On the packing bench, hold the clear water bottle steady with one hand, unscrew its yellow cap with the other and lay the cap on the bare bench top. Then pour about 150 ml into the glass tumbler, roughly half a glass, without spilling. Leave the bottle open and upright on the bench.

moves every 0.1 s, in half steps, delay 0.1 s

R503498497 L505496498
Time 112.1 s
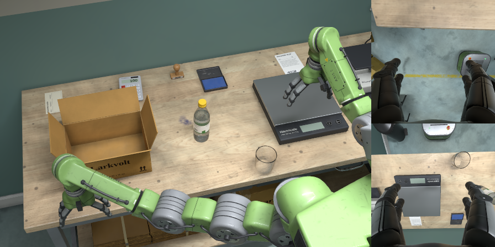C550 R609794524500600500403500476126t518426647i518574647m482574647r482426647e641758459 L424824425501600501597499524126t518574647i518426647m482426647r482574647e495781403

R502500499502500499500t500505500i500495500m500495500r500505500
R501502502505498498500
R492510506514494496500t500503500i500499500m500499500r500501500
R481516511524492496500t500508502i500488503m500488503r500512503
R459526505536492497500t500501500i500499500m500499500r500501500e475576474 Le500496504
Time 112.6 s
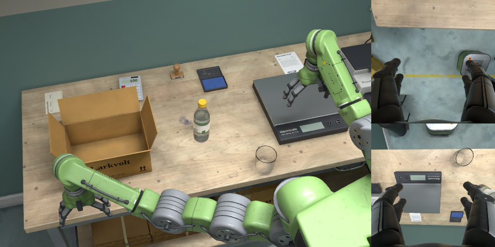C550 R607796527502599510404505472120t518432647i518568648m482568648r482432648e639765458 L424824425501600501597499524126t518574647i518426647m482426647r482574647e495781403

R435534496543492503500t500505501i500489502m500489502r500511502e473594457 Le501496502
R418540482546492510500t500513502i500479502m500479502r500521502
R408544469545494517500t500497499i500505498m500505498r500495498
R406548465544494525500
R406552469544490526500
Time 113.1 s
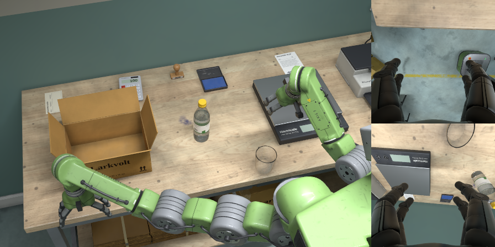C550 R583807523490587549405506469112t518435648i518562648m482562648r482438648e633794443 L423824424501600501597499524126t518574647i518426647m482426647r482574647e496780403

R406556480546488526500
R405556492547484527500
R405554498546480526500 L504498498
R403554499548476525500
R407550493544472525500
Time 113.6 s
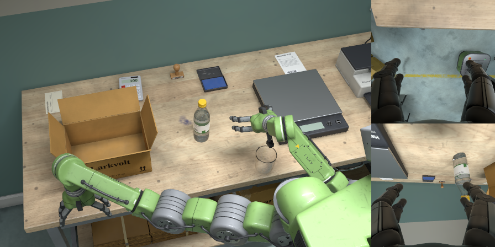C550 R556821521463555575410501456121t518431647i518568646m482568646r482431646e636816429 L424824425501600501597499524126t518574647i518426647m482426647r482574647e496780403

R417542484538472523500
R433532481531474521500
R448526481525478517500
R468516486516484511500
R483508492509492505500
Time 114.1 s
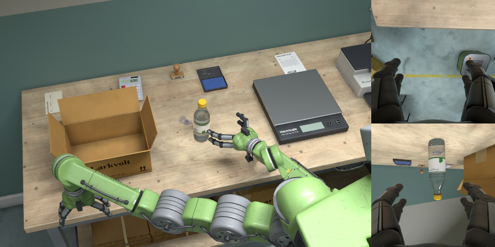C550 R537829516441528575421500438121t518431647i518569646m482569646r482431646e638823425 L423824424501600501597499524126t518574647i518426647m482426647r482574647e496780403

R494502496503496503500
hold
hold
R504498500
hold
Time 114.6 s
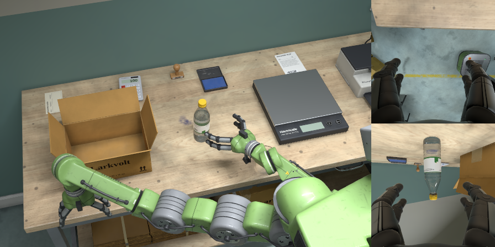C550 R536830516439526575423500437121t518431647i518569646m482569646r482431646e638823425 L423824425501600501597499524126t518574647i518426647m482426647r482574647e496780403

hold
R506496499
hold
hold
hold
R501500502t500506500i500495500m500495500r500506500 L509496500500504500500t500494500i500506500m500506500r500494500
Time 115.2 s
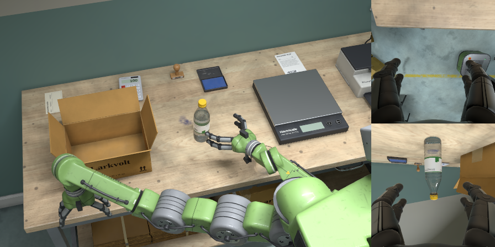C550 R537830516439526575423500437121t518431647i518569646m482569646r482431646e638823425 L424824425501600501597499524126t518574647i518426647m482426647r482574647e496780403

R496504506 L512492503500512500500t500489500i500511500m500511500r500489500
R488512518t500505500i500495500m500495500r500505500 L520486511501526502500t500489500i500512500m500512500r500488500
R480520529t500502500i500495500m500495500r500505500 L530478519501540502500t500491500i500511500m500511500r500489500
R472522536i500495500m500495500r500505500 L537476525498548501500t500494500i500511500m500511500r500489500
R471526539t500502500i500495500m500495500r500505500 L541472528498554501500t500495500i500511500m500511500r500489500
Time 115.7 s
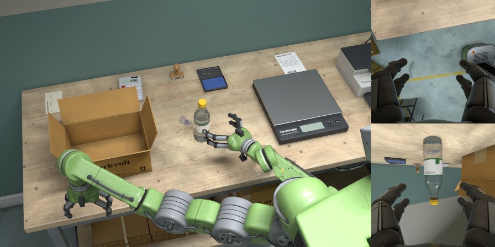C550 R532834522439526575422500437106t518438647i518560647m482560646r482440646e633821430 L429821429499600501600501496100t518559647i518443647m482443647r482557647e499784405

R469528540t500503500i500495500m500495500r500505500e478484520 L541472528500556500500t500495500i500511500m500511500r500489500e523486514
R471526539t500503500i500495500m500495500r500505500 L543472527500558500500t500493500i500511500m500511500r500489500e527470512
R472522536500500500500t500503500i500495500m500495500r500505500 L543472527500558500500t500492500i500511500m500511500r500489500e529466511
R476516530t500504500i500495500m500495500r500506500 L541470528498556501500t500491500i500505500m500505500r500495500e529460511
R482516523t500504500i500495500m500495500r500506500 L540474526498556501500t500491500i500505500m500505500r500495500e531454510
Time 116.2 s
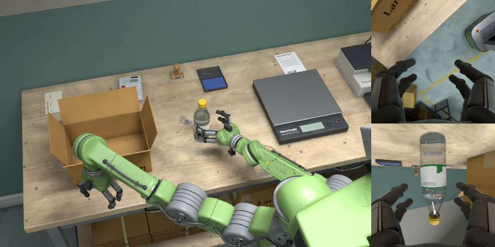C550 R523841533439525575423500437094t518443647i518553646m482553646r482448646e622813439 L439814437498600501583502445074t518548647i518458647m482458647r482542647e507778408

R485508520t500504500i500494500m500494500r500505500e470466526 L541472528500556500500t500491500i500504500m500504500r500496500e530456509
R488508518t500504500i500494500m500494500r500505500 L541474528498556501500t500501500
R490504513t500504500i500495500m500495500r500506500 L541472528498556501500t500490499i500519497m500519497r500481497
R494504507t500504500i500495500m500495500r500505500 L541474528498556501500t500496500i500501500m500501500r500499500
R499500503t500504500i500495500m500495500r500505500 L541474528498556501500t500488498i500512498m500512498r500488498
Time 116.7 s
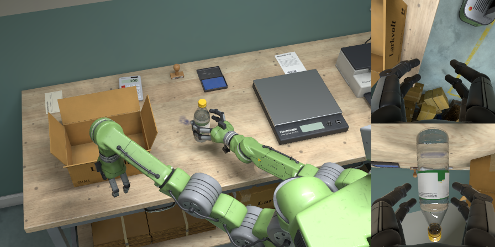C550 R519844538439525575423500437080t518449647i518545646m482545646r482456646e616806445 L449807446496600501543503410050t518537647i518471646m482471646r482529646e516770410

Rt500505500i500495500m500495500r500505500 L540476526498556501500t500501500i500491501m500491501r500509501
Rt500505500i500495500m500495500r500505500 L540476526498556501500
Rt500504500i500495500m500495500r500505500 L541476528498556501500i500491501m500491501r500509501e516486512
Rt500504500i500495500m500495500r500505500 L539476529498556501500e515492513
Rt500505500i500499500m500495500r500505500 L539476529498556501500e515492513
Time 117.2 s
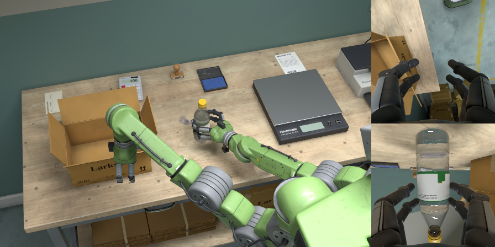C550 R519844538439526575423500437067t518456647i518539646m482539646r482462646e616805445 L459801454495600502490502401059t518537647i518462647m482462647r482538647e522766413

Rt500505500m500500501r500500501 L538478527498556501500e516490512
Rt500505500i500501500m500501500r500499500 L541478528499556503500e516490512
Rt500505500 L541478528499556503500e516490512
Rt500505500 L541480528498556501500e515492513
Rt500505500 L541480528499556503500e513494514
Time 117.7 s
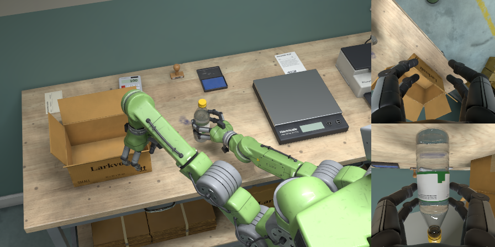C550 R519844538439526575423500437061t518463647i518540646m482539647r482462647e616805445 L469796463495600503440500420060t518538647i518462647m482462647r482538647e528763416

Rt500505499i500493499m500493499r500507499 L538480527499556503500e515492513
Rt500515496i500475495m500476495r500524495 L538482527497556503500e515492513
Rt500526492i500461488m500461488r500537488 L541480528497556503500e514492516
Rt500529490i500458485m500458485r500540485 L541482528499556503500e513494514
Ri500460487m500460486 L540482526499556503500e513492514
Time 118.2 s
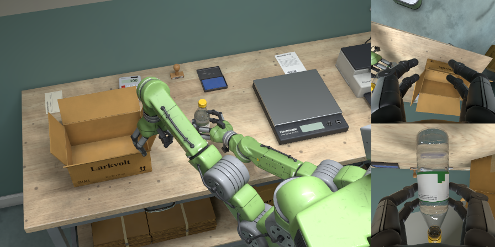C550 R519844538439526575423500437053t518467646i518536646m482535646r482466646e616805445 L479791471493600505408496462060t518538647i518462647m482462647r482538647e533761419

Rr500538486 L540484526499556503500e513492514
L538484527497556503500e513492514
Ri500461486 L541484528498556505500e514492516
L541484528500556504500e513494514
L540486526499556503500e511494515
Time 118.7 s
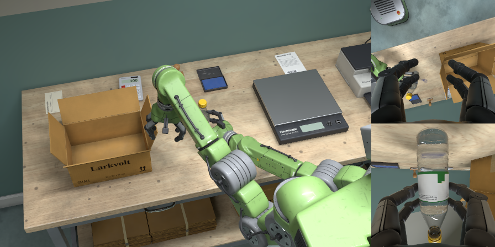C550 R519844538439526575423500437052t518467646i518535646m482535646r482467646e615805445 L489787480493600507401492515060t518538647i518462647m482462647r482538647e538759422

L540486526497556503500e512494517
L538486527498556505500
L541486528500556504500
L541488528500556504500e512496517
L540490526498554505500e511500519
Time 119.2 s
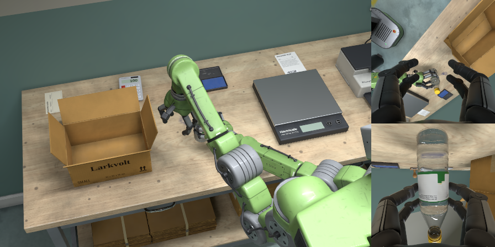C550 R519844538439526575423500437052t518467646i518535646m482535646r482467646e615805445 L499784488493599509424489564060t518538647i518462647m482462647r482538647e542757425

L540488526498554505500e511500519
L540488526498556505500e511498519
L540490526498556505500e511498519
L541490528498556505500
L539490529500556504500
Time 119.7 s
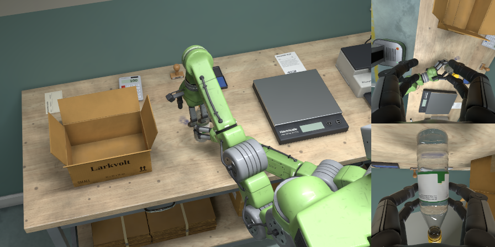C550 R519844538439526575423500437052t518467646i518535646m482535646r482467646e615805445 L509782497493599510468488594060t518538647i518462647m482462647r482538647e546756430

L538492527501556506500
L540492526501556506500e511504521
L540492526499556507500e510506524
L540492526499556507500e512500523
L541492528499554507500e511500521
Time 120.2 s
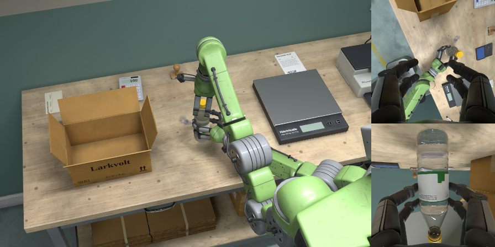C550 R519844538439526575423500437052t518467646i518535646m482535646r482467646e615805445 L519780505494599513521489597060t518538647i518462647m482462647r482538647e549755434

L540492526499554507500e511498521
L540494526499556507500
L540494526501556506500e511500521
L540494526501556506500e512500523
L540492526499556507500e512496523
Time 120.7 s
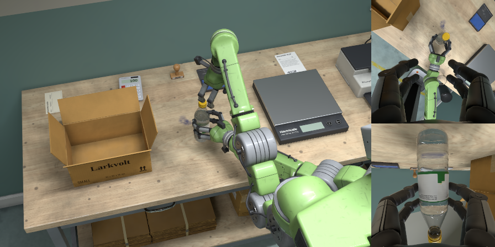C550 R519844538439526575423500437052t518467646i518535646m482535646r482467646e615805445 L529779513494599515569493572060t518538647i518462647m482462647r482538647e553754439

L540494526499554507500e513498525
L538494527501554508500e512500523
L535494526501552508500
L533496520501544506500
L523496512500530504500
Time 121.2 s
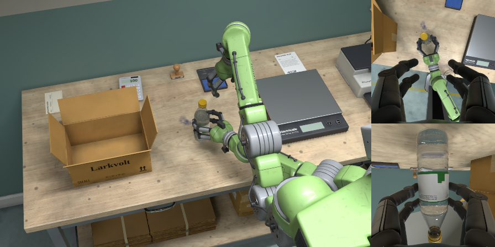C550 R519844538439526575423500437052t518467646i518535646m482535646r482467646e615805445 L538778521495599516595499531060t518538647i518462647m482462647r482538647e557752444

L513496505501516502500
hold
hold
L505498496500500500500
hold
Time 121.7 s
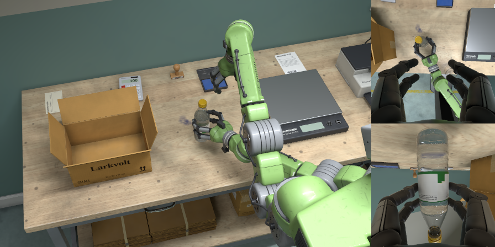C550 R519844538439526575423500437052t518467646i518535646m482535646r482467646e615805445 L539778522496598517597500524060t518538647i518462647m482462647r482538647e558751444

hold
hold
hold
L504496494
L506496493
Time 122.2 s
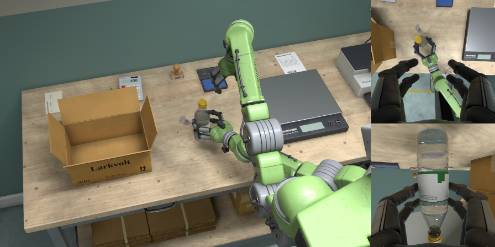C550 R519844538439526575423500437052t518467646i518535646m482535646r482467646e615805445 L539777522496598517597500524060t518538647i518462647m482462647r482538647e558751444

hold
hold
hold
R505490496
R507484495
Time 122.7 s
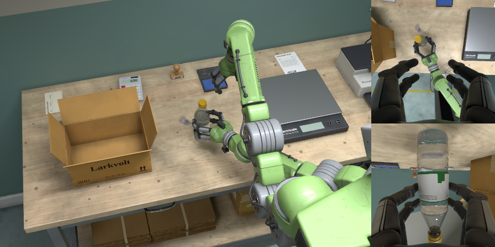C550 R519844538439526575423500437052t518467646i518535646m482535646r482467646e616805445 L540777522496598517597500524060t518538647i518462647m482462647r482538647e558751444

R508466494503504501500
R515448494505508502500
R529434487508514503500
R542426482511520506500
R549422478514526507500
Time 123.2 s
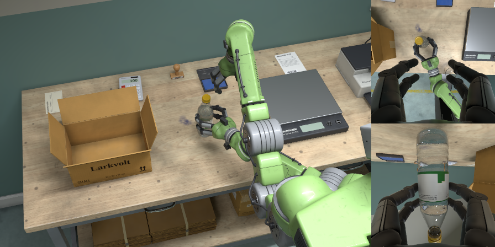C550 R524831536446521582417501445052t519467646i518535646m482535646r482467646e620812439 L540777522496599517597500524060t518538647i518462647m482462647r482538647e558751444

R552422479514530507500
R548428481514530507500
R543436483514526507500
R530454489511518504500
R517472495505510502500
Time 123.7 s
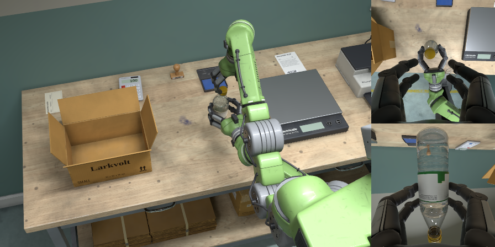C550 R536815532465510593406502465052t519467646i518536646m482535646r482467646e623816432 L540777522496599517597500524060t518538647i518462647m482462647r482538647e558751444

R510488498503506501500
hold
hold
R503496497
R503496497501500502500
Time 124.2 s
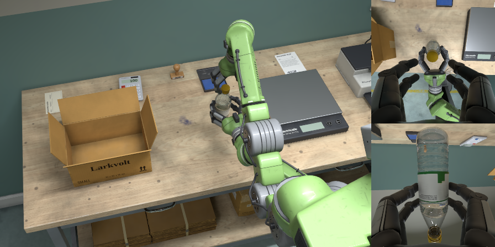C550 R537814532468509594405502468052t519467646i518536646m482535646r482467646e623816432 L540777522496598517597500524060t518538647i518462647m482462647r482538647e558751444

hold
L503502497500502500500t500495500i500505500m500505500r500495500
L502506499501506502500
L498516501501514502500t500495500i500505500m500505500r500495500
L496530502499524503500t500495500i500505500m500505500r500495500
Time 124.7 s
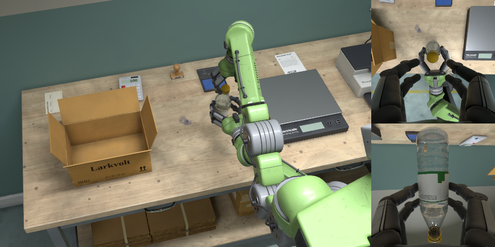C550 R537814532468509594405501468052t519467646i518536646m482535646r482467646e623816432 L539779523496598517598501519051t518533647i518466647m482466647r482534647e557752444

L496536502500524504500t500495500i500505500m500505500r500495500
L498534501499516503500t500495500i500505500m500505500r500495500
L500526500501508502500t500495500i500505500m500505500r500495500
L502514499t500495500i500506500m500506500r500494500
Rt500526492m500461485 L504506498t500495500i500506500m500506500r500494500
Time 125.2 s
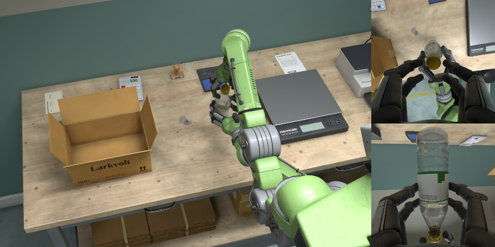C550 R537814532468509594405501468052t519467646i518536646m482535646r482467646e623816432 L538788524496598517600503506035t518525647i518474647m482474647r482526647e557758444

L503500497500500500500t500495500i500506500m500506500r500494500
Lt500495500i500506500m500506500r500494500
Lt500500499i500506500m500506500r500494500
Li500501500m500506500r500494500
Li500500499m500506500r500494500
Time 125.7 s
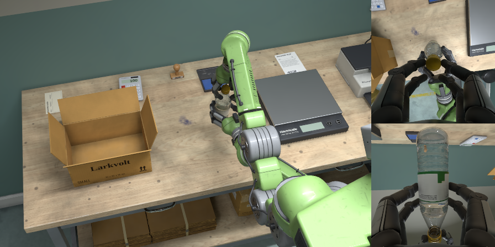C550 R537814532468509594405502468052t519467646i518535646m482534646r482467646e623816432 L537788524496598517600503506029t518523646i518479648m482482647r482518647e557758444

Lt500500501m500506500r500494500
Lt500501501m500506500r500494500
Lm500506500r500494500
Lm500506500r500494500
Lm500506500r500494500
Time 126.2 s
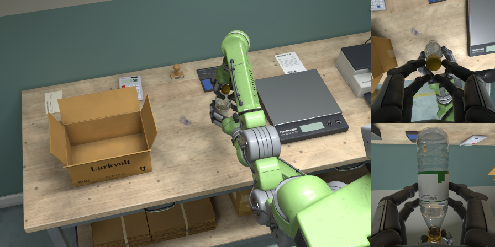C550 R537814532468509594405501468052t519467646i518535646m482534646r482467646e623816432 L538788524496598517600503506031t518524647i518478647m482491647r482509647e557758444

Lt500493498i500508498m500508497r500492497
Lt500481494i500524491m500521488r500479488
Lt500472488i500536482m500533477r500467477
Lt500471486i500539478m500535474r500465474
Li500540478m500535475r500465475
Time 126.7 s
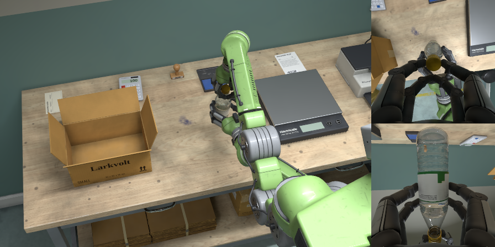C550 R537814532468509594405502468052t519467646i518535646m482535646r482467646e623816432 L538788524496598517600503506024t518520646i518480646m482495645r482505645e557758444

L505496498500496500500
L507496497501486497500
L507496497503476497500
L507498497502472495500
L509496496502468495500
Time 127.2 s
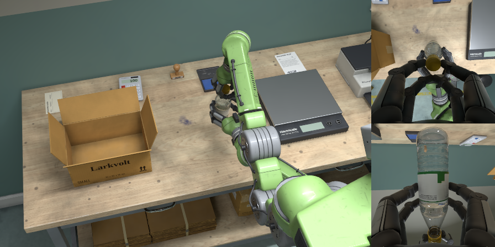C550 R537814532467509594406502467052t519467646i518535646m482534646r482467646e623816432 L538788524496598517598500521024t518520646i518480646m482495645r482505645e557760445

L510496498502466495500
L508498499501466493500
L508496499501468493500
L507496497501476497500
hold
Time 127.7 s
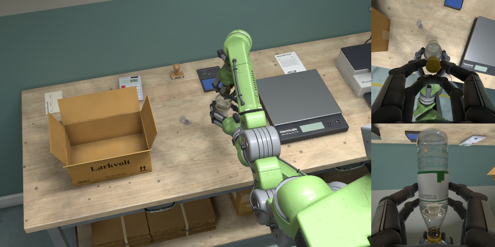C550 R537814532467508594406502467052t519467646i518535646m482534645r482467646e623817432 L540788524496598517588495546023t517520646i518481646m482495645r482505645e558761446

L505496496500496500500
hold
hold
Lt501486495i500521492m500519490r500481490
Rt500527492m500463487 Lt500500501i500501500m500501500r500499500
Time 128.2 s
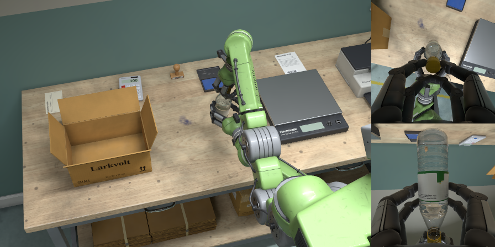C550 R537814532467508594406501466052t519467646i518535646m482534645r482467646e623817432 L540788524496598517588495547023t517520646i518481646m482495646r482505646e558761446

L502494495t500501500i500499500m500499500r500501500
Lt500501500i500499500m500499500r500501500
Lt500501499i500499499m500499499r500501499
L505498496500502500500t500502499i500498499m500498499r500502499
L502498495501516502500t501508500i500492500m500488500r500512500
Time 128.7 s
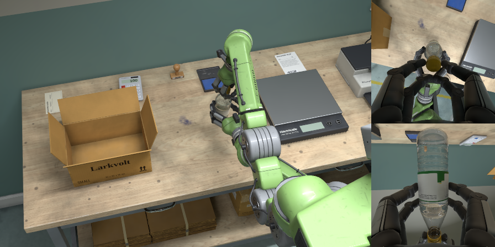C550 R537814532468508594405501467052t519467646i518535646m482534646r482467646e623816432 L540788524496598517588495547030t517523646i518477646m482492646r482508646e558760446

L498500495500530504500t501515500i500484500m500477501r500523501
L498500495499536507500t501510500i500488500m500479501r500521501
L498498495499536507500t501504500i500495500m500486500r500514500
L500498496500524504500t500498500i500502500
Lt500496500
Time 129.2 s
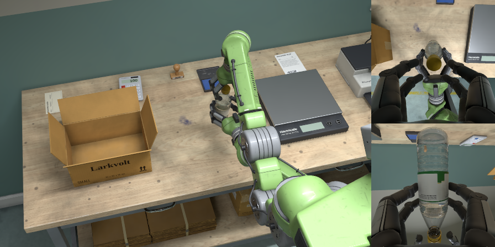C550 R537814532468509594405501468052t519467646i518535646m482534646r482467646e623816432 L538788524497598518598500521053t518535646i518465646m482469646r482531646e557759444

Lt500497500
Lm500499500r500501500
Lt500498500i500503500m500502500r500498500
L505496496498500501500t500495500i500505500m500505500r500495500
L506496493i500505500
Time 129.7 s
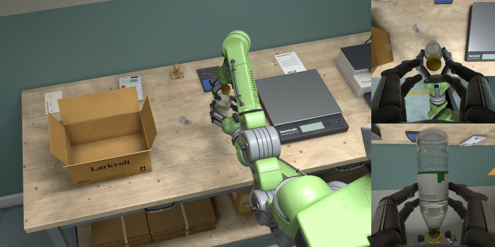C550 R537814532468509594405501468052t519467646i518535646m482534646r482467646e623816432 L538788524497598517598500520047t518531646i518468647m482469646r482531646e557759444

L507498495t500495500i500505500m500505500r500495500
Lt500495500i500505500m500504500r500496500
Lt500495500i500505500m500504500r500496500
Lt500495500i500505500m500504500r500496500
Lt500495500i500505500m500504500r500496500
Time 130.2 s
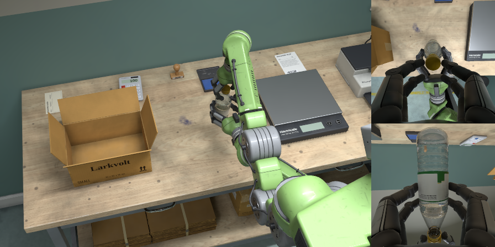C550 R537814532468509594405501468052t519467646i518535646m482534646r482467646e623816432 L539788523496599517598500520030t518522646i518476647m482477646r482523646e557759444

Lt500501500i500501500m500504500r500496500
Lt500501500m500504500r500496500
Lm500504501r500496501
Lm500504501r500496501
Lm500505500r500495500
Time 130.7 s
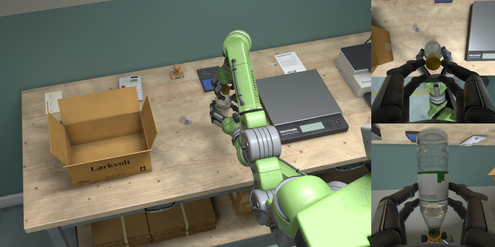C550 R537814532468509594405501468052t519467646i518535646m482534646r482467646e623816432 L539788523496599517598500520030t518523647i518477647m482482647r482518647e557759444

Lm500506500r500494500
Lm500506500r500494500
Lm500506500r500494500
Lm500506500r500494500
Lm500506500r500494500
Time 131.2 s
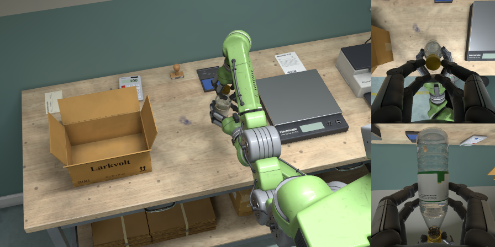C550 R537814532468509594405501467052t519467646i518535646m482534646r482467646e623816432 L539788523496599517598500520030t518523647i518477647m482491647r482509647e557759444

Lt500495499i500508498m500507497r500493497
Lt500484494i500523491m500520488r500480488
L505498496500498500500t500474488i500536482m500532477r500468477
L505498496500490500500t500472486i500538479m500534475r500466475
L505498498501482497500t500473487i500539479m500534476r500466476
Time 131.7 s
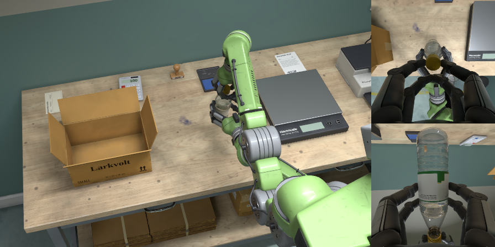C550 R537814532468508594405501467052t519467646i518535646m482534646r482467646e623816432 L539788523496599516597500523025t518520646i518479646m482495645r482505645e557759444

L508496499500474496500
L508496499502468495500
L508496499502466495500
L509498496502464495500
L508496499502466495500
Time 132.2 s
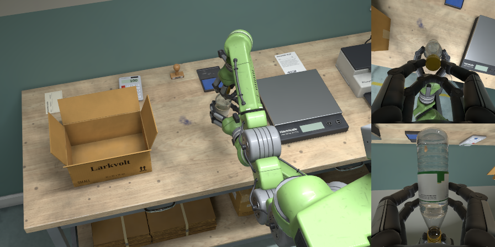C550 R537814532467508594406501467052t519467646i518535646m482534646r482467646e623816432 L540788524496599516587495550024t517520646i518479646m482495645r482505645e558761446

L506496499502472495500
L505496498501482497500
hold
hold
hold
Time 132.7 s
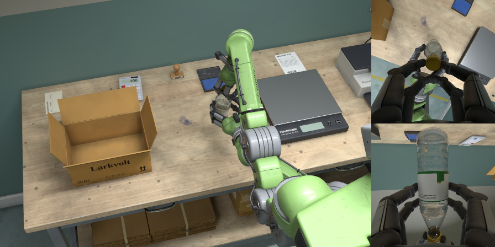C550 R537814532467508594406501466052t519467646i518535646m482534646r482467646e623817432 L541788524496599516580493560024t517520646i518480646m482495645r482505645e558761446

hold
Li499538479
L505494496i499538479
Li498538479
Li498538479
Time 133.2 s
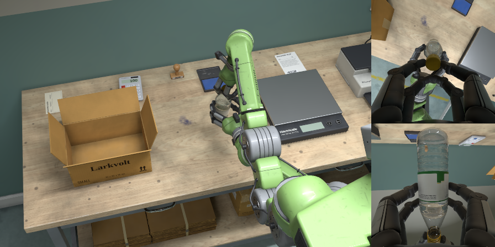C550 R537814532467508594406501466052t519467646i518535646m482534645r482467646e623817432 L541788524496599516580493560024t517520646i518480646m482495645r482505645e558761446

Li498538479
Li498538479
L503496497502490499500i498538479
L505496498503474497500i498538479
R504496498 L506494499504462494500t502474487i497538479
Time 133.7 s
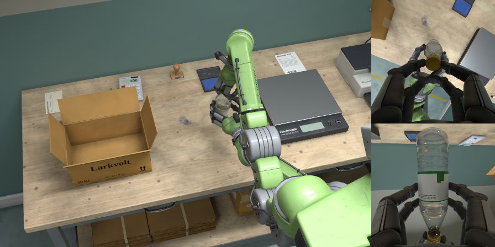C550 R537814532466508594406502466052t519467646i518535646m482534645r482467646e623817432 L541788524496599517575492566024t516520646i518480646m482495645r482505645e558762446

Re493496505 L507494501503460492500i497538479e500496504
L506494499502470495500i497538479
L505496498501484497500i497538479
Li497538479
Li497538479
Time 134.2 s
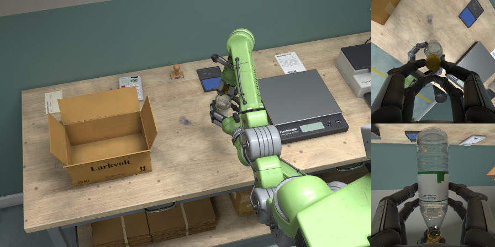C550 R537814532467508594406502467052t519467646i518535646m482534646r482467646e623817432 L541788525497598517559488580024t518520646i518480646m482495645r482505645e558761447

Li497538479
L505496496500488500500i497538479
L506496499501468497500i497538479e503498507
L508494503503446492500i497538479
L507494506503426488500i496538479e501496513
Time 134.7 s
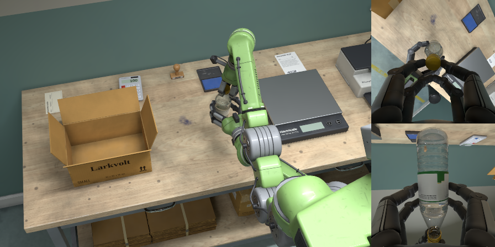C550 R537814532468508594405502467052t519467646i518535646m482534646r482467646e623816432 L542788526496598517539486591024t518520646i518480646m482495645r482505645e559762448

L506494508504410485500i496538479e502492514
L503494512506400484500i496538479e501492517
L500494511506398484500i496538479e499492518
Ri501461487m501462487r501538486 L498492510505396482500t501474488i496538479e496490517
Ri501461486m501462487r501538486 L495492509505396482500i496538479e495494518
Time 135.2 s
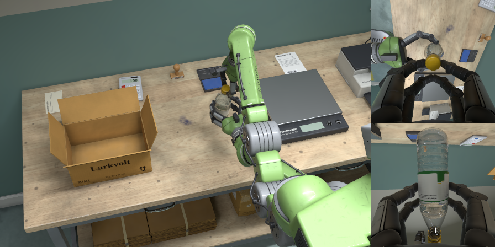C550 R537814532468508594405502467052t519467646i518535646m482534646r482467646e623816432 L541787530496598517449483584024t518520646i518479646m482495645r482505645e558760451

Ri501461486m501462487r501538486 L492492508505396482500i496538479e494494516
Ri501461486m501462487r501538486 L491494504505396482500i496538479e490496513
Ri501462486m501462487r501538486 L489494500505396482500i496538479e491496508
Ri501462486m501462487r501538486 L488494499505396482500i497538479e490496507
Ri501461486m501462487r501538486 L487494495505396482500i497538479e489498505
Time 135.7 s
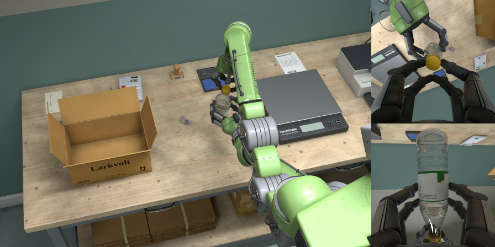C550 R537814532468508594405502467052t519467646i518535646m482534646r482467646e623817432 L538786532495598517400495502024t519520646i518479646m482495645r482505645e556759453

Ri501461486m501462487r501538486 L488496492505396482500i497538479e490500502
Ri501461486m501462487r501538486 L489496490505396482500i497538479e491500500
Ri501461486m501462487r501538486 L490496487505396482500i497538479e492500497
Ri501461486m501462487r501538486 L493498484505396482500i497538479e495500493
Ri501461486m501462487r501538486 L496498482505396482500i497538479e497500493
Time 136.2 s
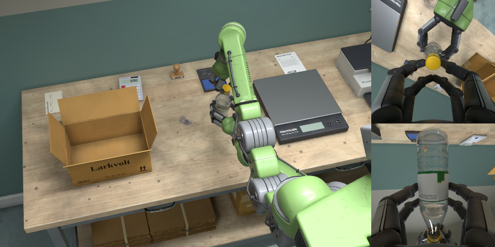C550 R537814532468508594405501467052t519467646i518535646m482534646r482467646e623817432 L534786530495598517444512418024t519520646i518479646m482495645r482505645e554759452

Ri501461486m501462487r501538486 L498498481505396482500i497538479e499500492
Ri501461486m501462487r501538486 L500498480505396481500i497538479e498500490
Ri501461487m501462487r501538486 L504500479505396481500i497538479e500500489
Ri501461487m501462487r501538486 L509500481505396482500i497538479e503502492
Ri501461486m501462487r501538486 L512500482505396482500i497538479e504508494
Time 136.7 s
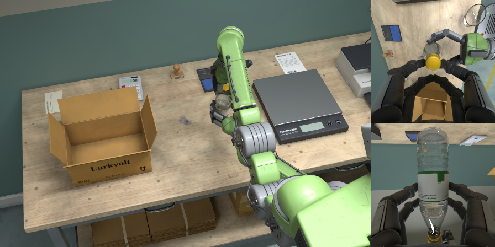C550 R537814532468508594405501467052t519467646i518535646m482534646r482467646e623816432 L534787526495598518540518410024t519520646i518479646m482495645r482505645e554761448

Ri501461486m501462486r501538485 L512498484504406483500i497538479e502510499
Ri501461486m501462486r501538485 L512498488502422486500i497538479e501510502
Ri501461486m501462486r501538485 L509496492502448490500i497538479
Ri501461486m501462487r501538486 L506494493501478497500i498538479
Ri501461486m501462487r501538486 L504488494500496500500i498538479
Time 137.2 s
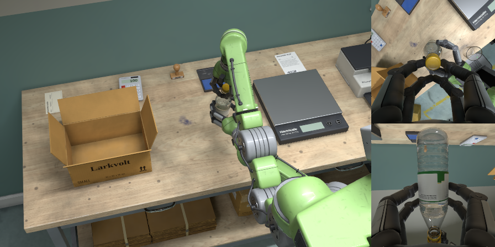C550 R537814532468509594405501468052t519467646i518535646m482534646r482467646e623817432 L535786524495598517585513449024t519520646i518479646m482495645r482505645e555763447

Ri501461486m501462486r501538485 L504482494i498538479
Ri501461486m501462486r501538485 L504484494i498538479
Ri501461486m501462486r501538485 L504492494500500500500i498538479
Ri501461486m501462487r501538486 Li498538479
Ri501461486m501462487r501538486 L503498497i498538479
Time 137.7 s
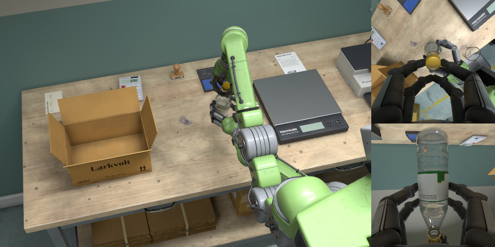C550 R537814532468509594405501468052t519467646i518535646m482534646r482467646e623817432 L536784523496598517585513449024t519520646i518479646m482495645r482505645e555761447

Ri501461486m502462486r501538485 Lt499474488i498538479
Ri502461486m502462486r501538485 Li498538479
Ri502461486m502462487r502538486 Li498538479
Ri502461486m502462487r502538486 L504494494i498538479
Ri502461486m502462487r502538486 L502494490500502500500i498538479
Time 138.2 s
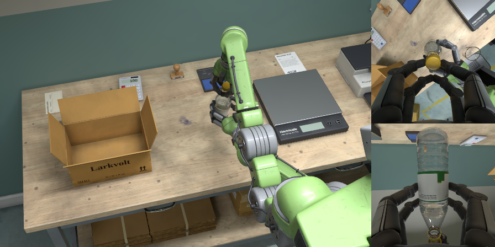C550 R537814532468509594405501468052t519467646i518535646m482534646r482467646e623817432 L536784523496598517585513449024t518520646i518479646m482495645r482505645e555760447

Ri502461486m502462486r502538485 L493504479496510502500i498538479
Rt499527491i502461486m502462486r502538485 L486516467493518503500i498538479
R510496498501502497500i502461486m502462487r502538486 L479536457489526505500i498538479
R523494498500504496500i502461486m502462487r502538486 L474556450487530506500i498539479
R549490498500506489500i502461487m502462487r502538486 L474570450487534506500i498539479
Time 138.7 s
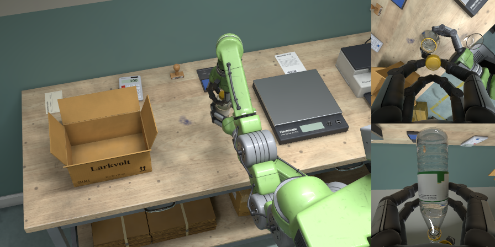C550 R539814532469509595405503469052t518467646i518535646m482534646r482467646e623818432 L530792514495599511574511433024t518520646i518479646m482495645r482505645e554764440

R574488500498510481500i502461486m502462486r502538485 L479578457489534505500i498538479
R592494495498514477500i502461486m502462486r502538485 L486586467488534503500i498538479
R600500489498518475500i502461486m502462486r502538485 L490594478490534502500i498538479e498552490
R599510481497520473500i501461486m502462486r501538486 L497600488491532500500i498539479e499556494
R595514472499520472500i501461486m501462486r501538486 L500602496493530499500i498539479e500558500
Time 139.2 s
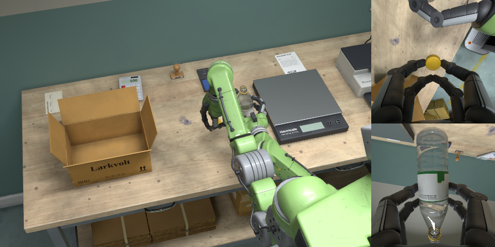C550 R563814530484517597405524481052t518467646i518535646m482534646r482467646e634823427 L526817507496600503548505413024t518520646i518479646m482495645r482505645e553778435

R591524464498518470500i501461486m501462486r501538486 L505604502496528500500i498539479e501558502
R587528460498518470500i501461486m501462487r501538486 L508602509497526499500i498538479e504548505
R585532454499520472500i501461486m501462487r501538486e518510486 L513600514499522498500i498538479e502546510
R580538448499520472500i501461486m501462486r501538486 L514598518499522498500i498539479
R574542444500516474500i501461486m501462486r501538486 L515598520499520498500i498539479
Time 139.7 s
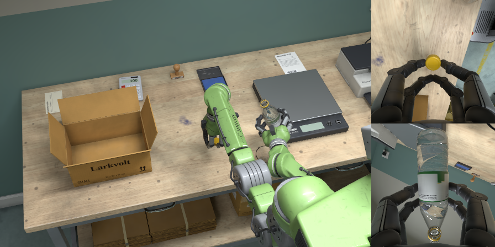C550 R586823519505520598413548495052t518467646i518535646m482534646r482467646e646829418 L528846510498600499526500403024t518520646i518479646m482495645r482505645e553792437

R569548439498516475500i501461486m501462486r501538486 L516592521501518497500i498539479
R561552436498518475500i501461486m501462487r501538486 L514578518503514497500i498538479
R554554435498516477500i501461486m501462487r501538486 L511562510504510498500i498538479
R544552435499514478500i501461486m501462487r501538486 L506542504i498539479
R537546440498512481500i501461486m501462486r501538486 L502526499i498539479
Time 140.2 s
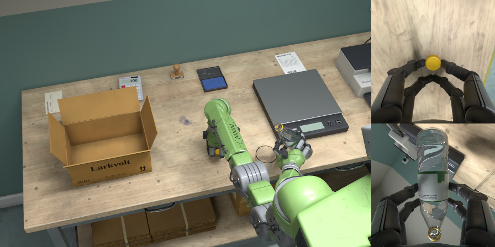C550 R601836505521520596424564503052t518467646i518535646m482535646r482467646e656832411 L530865514500600499515499401024t518520646i518479646m482495645r482505645e553797440

R525532458499510487500i501461486m501462486r501538486 L502512499i498539479
R515518478501506493500i501461486m501462487r501538486 L502506499i498539479
R505506491i501461486m501462487r501538486 Li498538479
R501502497i501461486m501462486r501538486 Li498538479
R500500500499500498500 Li498538479
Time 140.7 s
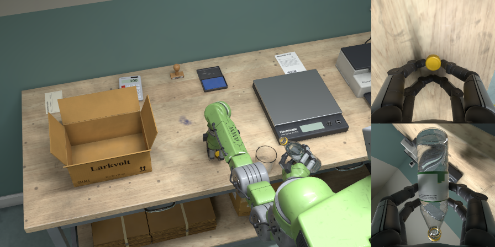C550 R606842497528518594429570508052t518467646i518535646m482535646r482467646e660833408 L530868514500600500515500401024t518520646i518480646m482495645r482505645e553798440

Li498538479
Li498538479
Li498538479
Li498538479
R499498498 Li498538479
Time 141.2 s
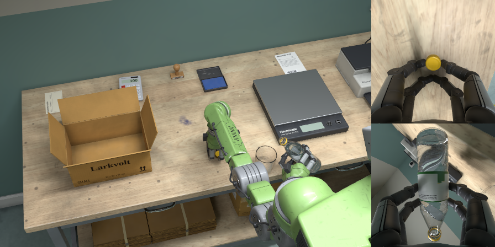C550 R606842497528518594430571507052t518467646i518535646m482535646r482467646e660833408 L530868514500600500514500401024t518520646i518480646m482495645r482505645e553798441

Li498538479
R499498498 Li498538479
Li498538479
Li498538479
Li498538479
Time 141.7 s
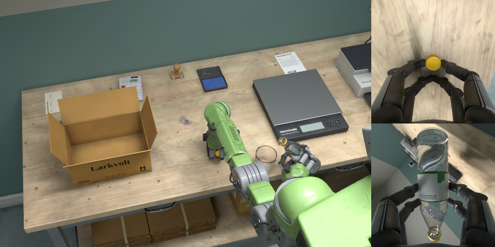C550 R606842497528518594430571507052t518467646i518535646m482535646r482467646e659833408 L530868514500600500514500401024t518520646i518480646m482495645r482505645e553798441

R500500500499500494500 Lt500486495i499521492m500519490r500481490
R500504500498500486500 Lt500501500i500501500m500501500r500499500
R500512500497500477500 L501502497i500499500m500499500r500501500
R497518499495500469500 Lt500501500i500499500m500499500r500501500
R499520498495500465500 Lt500501500i500498500m500499499r500501499
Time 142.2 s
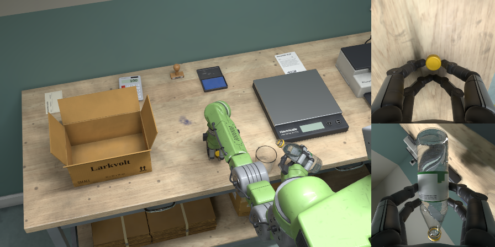C550 R605845497531515594442581506052t518467646i518535646m482535646r482467646e657833409 L530868514500600500515500401028t518522646i518478646m482493646r482507646e553798440

R503520497497500462500 Lt500502500i500498500m500498499r500502499
R507510497497500462500 L502500495t500510500i500491500m500487500r500513500
R509490496495500463500t501530490i500458485m500458485r500540485 L502494495t500519501i500483501m500476501r500524501
R507478497496500467500 L502478495t500526500i500475500m500472501r500528501
R505478498497500473500 L499454494500502500500t500522500i500474500m500474501r500526501
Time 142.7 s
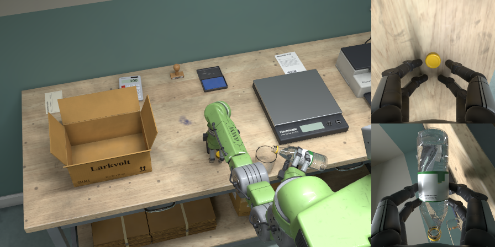C550 R607846497534508594473596502052t519468646i518536646m482535646r482468646e656833409 L530866514500600500515500401062t518540646i518462646m482472646r482528646e554798440

R505484498497500479500 L494442481500506500500t500516500m500478500r500522500
R503488497501500487500 L481444462498510501500t500511500i500487500m500481500r500519500
R501492497500500491500e496502502 L469454439498516501500t500505501i500495501e491492460
R501494497499500494500 L457460423498522501500t500500501i500500501
R501494497499500494500 L452464412498524501500t500497500i500503500
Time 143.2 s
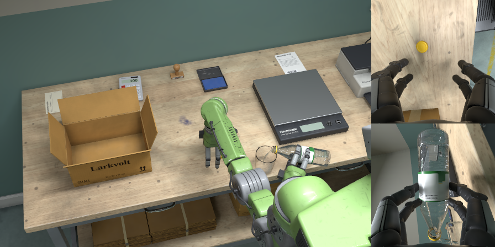C550 R607843497535504594485599501052t519468646i518536646m482535646r482468646e656833409 L524853502500600501502501400099t518557647i518443647m482447647r482553647e553797430

R501494497499500494500 L452466410497524499500t500497500
R503496497500500496500 L452468410497524499500
R504496498 L452468412497524499500
R502498499501500497500 L454468415496524502500
L458470420496522502500
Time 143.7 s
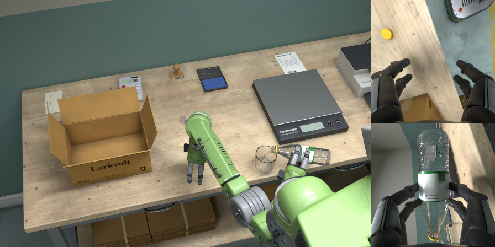C550 R607843497535503594489599501052t519468646i518536646m482535646r482468646e656833409 L511844478500600502479502402093t518555647i518445647m482446647r482554647e551796413

R501496497499500498500 L467476436496518500500
R503496497498500496500 L480486461497510499500
L492494482498504501500
R503498501 L499498494498502501500
hold
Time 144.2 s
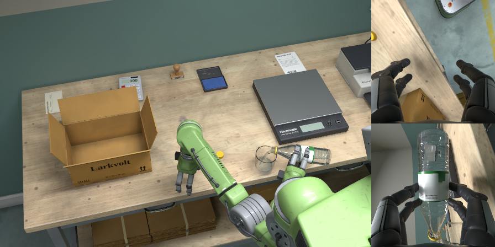C550 R607842497535503593491600501052t519468646i518536646m482535646r482468646e656833409 L506841469500600501470501405093t518555647i518445647m482446647r482554647e551794408

R504496498501500497500
R503496497
R503496497499500498500
R501496497499500498500
R501496497501500497500
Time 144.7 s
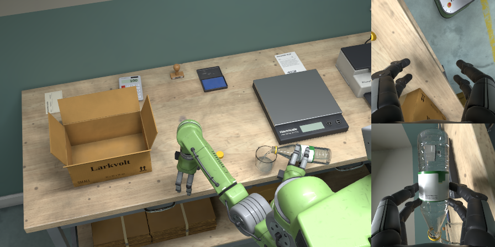C550 R607842497535502593492600500052t519468646i518536646m482535646r482468646e656833409 L506841469500600500470500405093t518555647i518445647m482446647r482554647e551794408

hold
R502498499499500498500
R502496499
R504496498501500497500
hold
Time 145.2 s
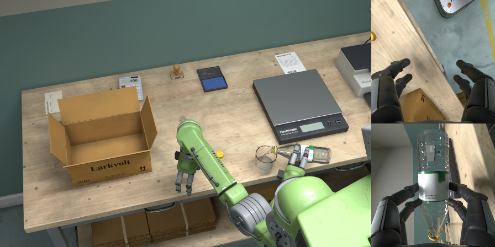C550 R607842497535502593494600501052t519468646i518536646m482535646r482468646e656833409 L506841469500600500470500405093t518555647i518445647m482446647r482554647e551794408

hold
R501496497499500498500
hold
hold
R504496498501500497500
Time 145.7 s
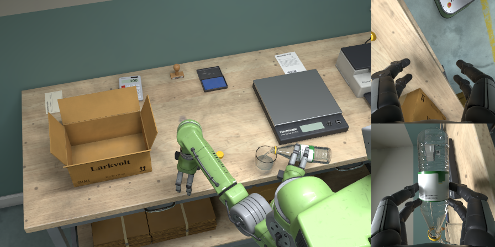C550 R607842497535502593495600500052t519468646i518536646m482535646r482468646e656833409 L506841469500600500470500405093t518555647i518445647m482446647r482554647e551794408

hold
R502498499499500498500
hold
R501496497
R503496497501500497500
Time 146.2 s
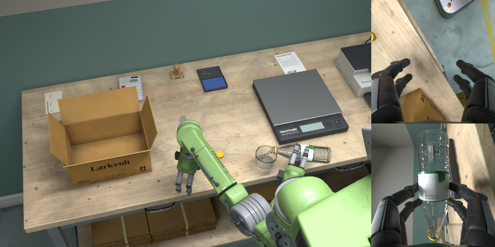C550 R607841497536501593496600500052t519468646i518536646m482535646r482468646e656833409 L506841469500600500470500405093t518555647i518445647m482446647r482554647e551794408

hold
hold
R502496499499500498500
hold
hold
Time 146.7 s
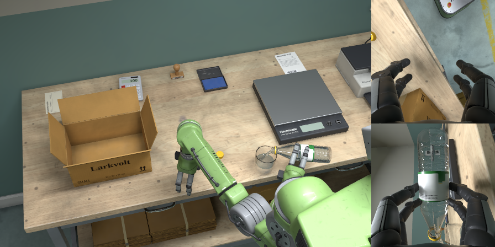C550 R607841497535501593498600500052t519468646i518536646m482535646r482468646e656833409 L506841469500600500470500405093t518555647i518445647m482446647r482554647e551794408

hold
hold
R504500498502500504500
R504504498502500510500
R503508497502500519500
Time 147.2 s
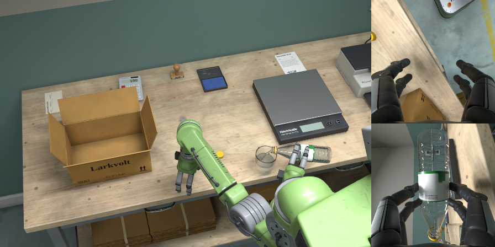C550 R607842497535501593494600501052t519468646i518536646m482535646r482468646e656833409 L506841469500600500470500405093t518555647i518445647m482446647r482554647e551794408

R501512497502500525500
R499518498503500531500
R497522499505500535500
R497518499505500535500
R496508500505500535500
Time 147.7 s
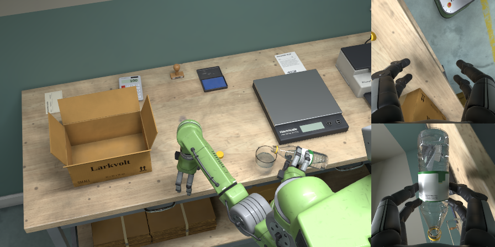C550 R606847497534509594465594504052t519468646i518536646m482535646r482468646e656833409 L506841469500600500470500405093t518555647i518445647m482446647r482554647e551794408

R496494500505500535500
R499484498503500531500
R501482497502500523500
R504486498502500514500
R504492498501500508500
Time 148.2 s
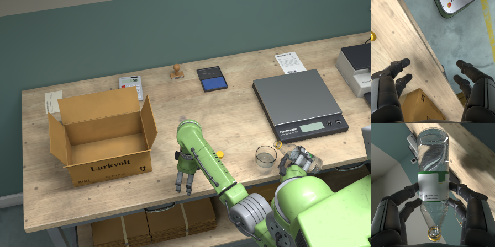C550 R605845497531515594442581506052t519468646i518536646m482535646r482468646e657833409 L506841469500600500470500405093t518555647i518445647m482446647r482554647e551794408

hold
hold
hold
hold
hold
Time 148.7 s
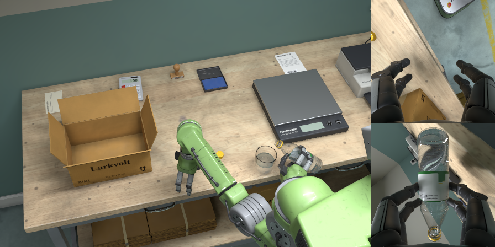C550 R605845497531516594441580506052t519468646i518536646m482535646r482468646e657833409 L506841469500600500470500405093t518555647i518445647m482446647r482554647e551794408

L502498499
hold
hold
hold
hold
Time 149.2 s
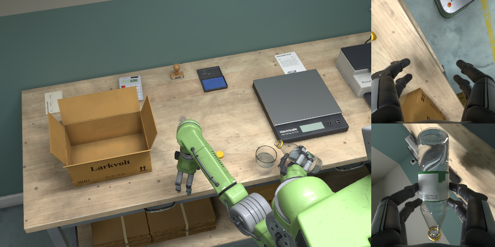C550 R605845497531516594441580506052t519468646i518536646m482535646r482468646e657833409 L506841469500600500470500405093t518555647i518445647m482446647r482554647e551794408

hold
R498490501501498502500
R491480504500498504500
R476460510499494507500
R462438517497490512500
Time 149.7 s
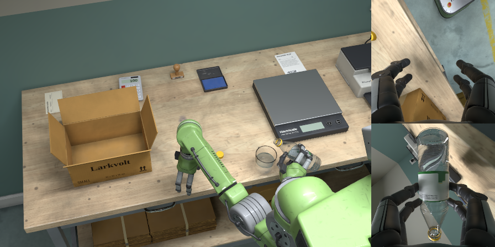C550 R602840499528517595438578504052t519468646i518536646m482535646r482468646e656833409 L506841469500600500470500405093t518555647i518445647m482446647r482554647e551794408

R451426524496486515500
R444420527495484518500
R439426529494484520500
R431432532494482522500
R427444537495480524500
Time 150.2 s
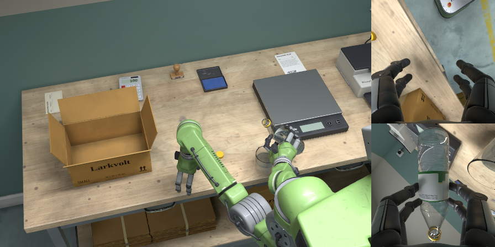C550 R585821507510526596425566490052t519468646i518536646m482535646r482468646e645828415 L506841469500600500470500405093t518555647i518445647m482446647r482554647e551794408

R423452538494478527500
R419460540492478527500
R417470541492476527500
R416484541492476527500
R416496541492476527500
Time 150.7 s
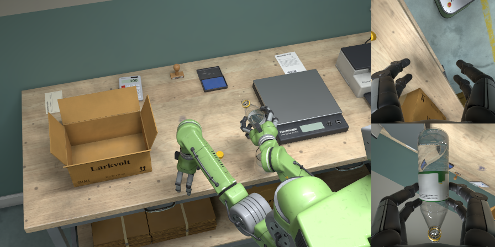C550 R561813518484532593415544471052t519468646i518536646m482535646r482468646e633822424 L505841469500600500470500405093t518555647i518445647m482446647r482554647e551794408

R416510541492476527500
R417520541492476527500
R419532540492476527500
R423544538492476527500
R430556535493478525500
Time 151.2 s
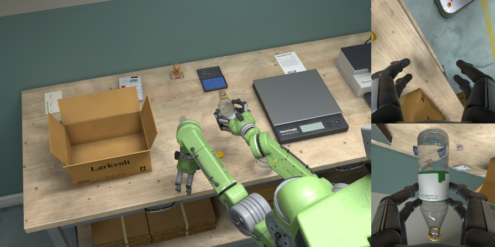C550 R537820530457531585415519450052t519468646i518536646m482535646r482468646e626817433 L505841469500600500470500405093t518555647i518445647m482446647r482554647e551794408

R436564533493480523500
R440570528494482520500
R448570525495486518500
R463562516497488512500
R480550509497492508500
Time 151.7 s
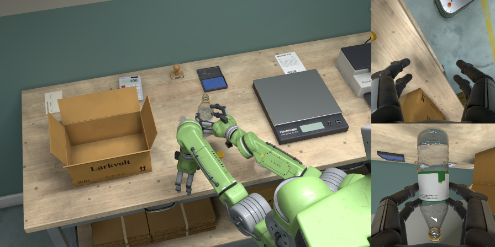C550 R520837538441526577421503439052t519468646i518536646m482535646r482468646e618808443 L505841469500600500470500405093t518555647i518445647m482446647r482554647e551794408

R492538501497496503500 L503498497
R500526496
R504516494498498501500
hold
R504500498
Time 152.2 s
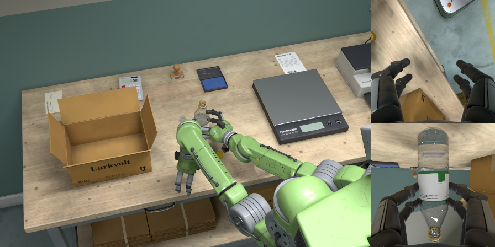C550 R518844538439526575422500437052t519468646i518536646m482535646r482468646e615805445 L505841469500600500470500405093t518555647i518445647m482446647r482554647e551794408

hold
hold
R505496496
hold
hold
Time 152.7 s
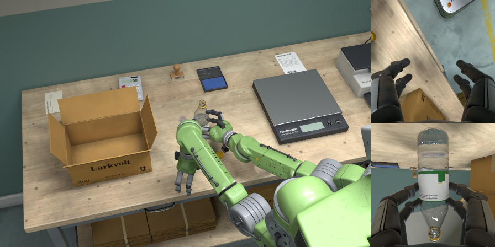C550 R518844538439526575422500437052t519468646i518536646m482535646r482468646e615804445 L505841469500600500470500405093t518555647i518445647m482446647r482554647e551794408

Rt500523493i500466490m500467490r500531490
Rt500508498i500488498m500488498r500511498
Rt500499500i500501500m500500501r500500501
R505494498t500499500i500501500m500501500r500499500
Rt500499500i500501500m500501500r500499500
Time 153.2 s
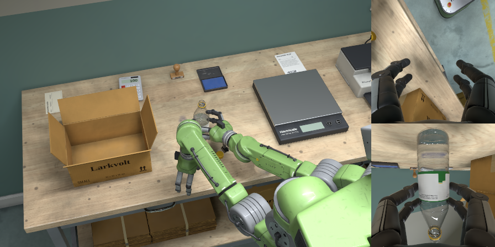C550 R518844538439526575423500437058t519465646i518539646m482538647r482465647e615804445 L505841469500600500470500405093t518555647i518445647m482446647r482554647e551794408

Rt500499500i500501500m500500499r500499499
R506496493t500495500i500504500m500503500r500496500
R510496489t500487500i500510500m500510500r500489500
R520494480t499483500i500515500m500516500r500483500
R528490470t499482500i500517500m500517499r500482500
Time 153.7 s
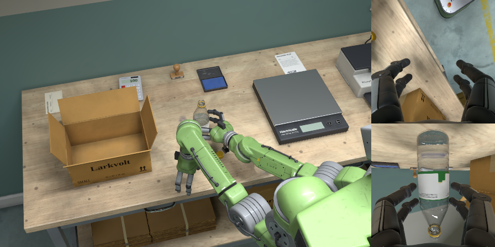C550 R520844536439526575422500437080t519453646i518549647m482548647r482454647e618808443 L505841469500600500470500405093t518555647i518445647m482446647r482554647e551794408

R536484458t500485500i500516500m500516499r500483500
R543480448t500489500i500509500m500510500
R549478442m500505500
R553474437t500498500
R551474438
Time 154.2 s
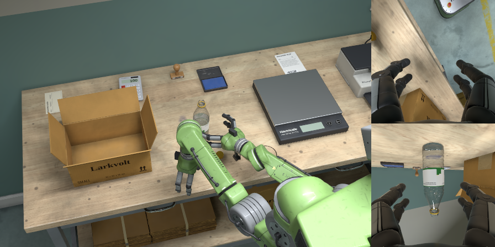C550 R531839522439526575423500437110t518436647i518563647m482563647r482438647e632823430 L505841469500600500470500405093t518555647i518445647m482446647r482554647e551794408

R546476445
R532484464
R518492481
R508496492
hold
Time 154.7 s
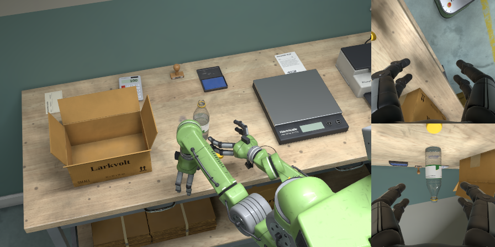C550 R539835514439526575423500437110t518436646i518563647m482563647r482437647e640828423 L505841469500600500470500405093t518555647i518445647m482446647r482554647e551794408

hold
hold
hold
hold
hold
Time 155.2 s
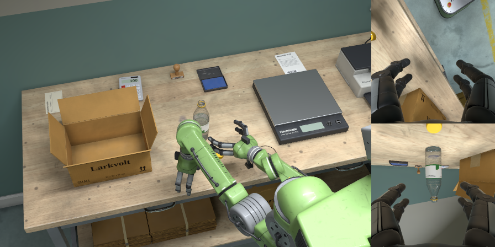C550 R539835514439526575423500437110t518436646i518563647m482563647r482437647e640828423 L505841469500600500470500405093t518555647i518445647m482446647r482554647e551794408

R504498498
hold
hold
hold
hold
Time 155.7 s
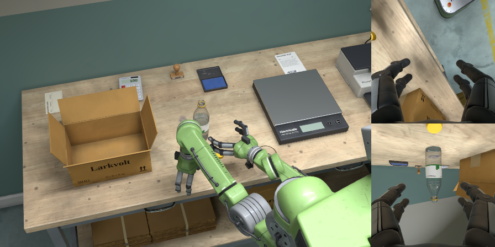C550 R539835514439526575423500437110t518436646i518563647m482563647r482437647e640828423 L505841469500600500470500405093t518555647i518445647m482446647r482554647e551794408

hold
hold
hold
hold
hold
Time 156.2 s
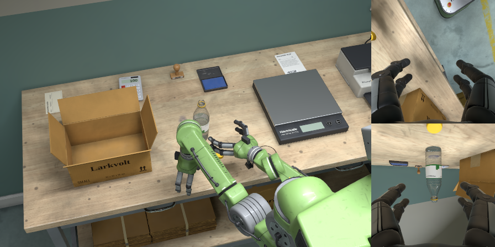C550 R539835514439526575423500437110t518436646i518563647m482563647r482437647e640828423 L505841469500600500470500405093t518555647i518445647m482446647r482554647e551794408

hold
hold
hold
hold
hold
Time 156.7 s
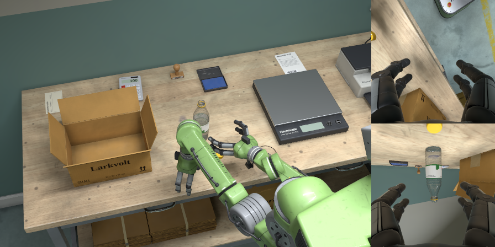C550 R539835514439526575423500437110t518436646i518563647m482563647r482437647e640828423 L505841469500600500470500405093t518555647i518445647m482446647r482554647e551794408

hold
hold
hold
hold
hold
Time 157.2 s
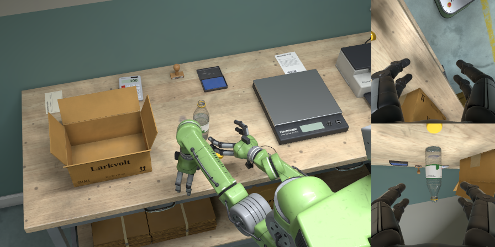C550 R539835514439526575423500437110t518436646i518563647m482563647r482437647e640828423 L505841469500600500470500405093t518555647i518445647m482446647r482554647e551794408

done
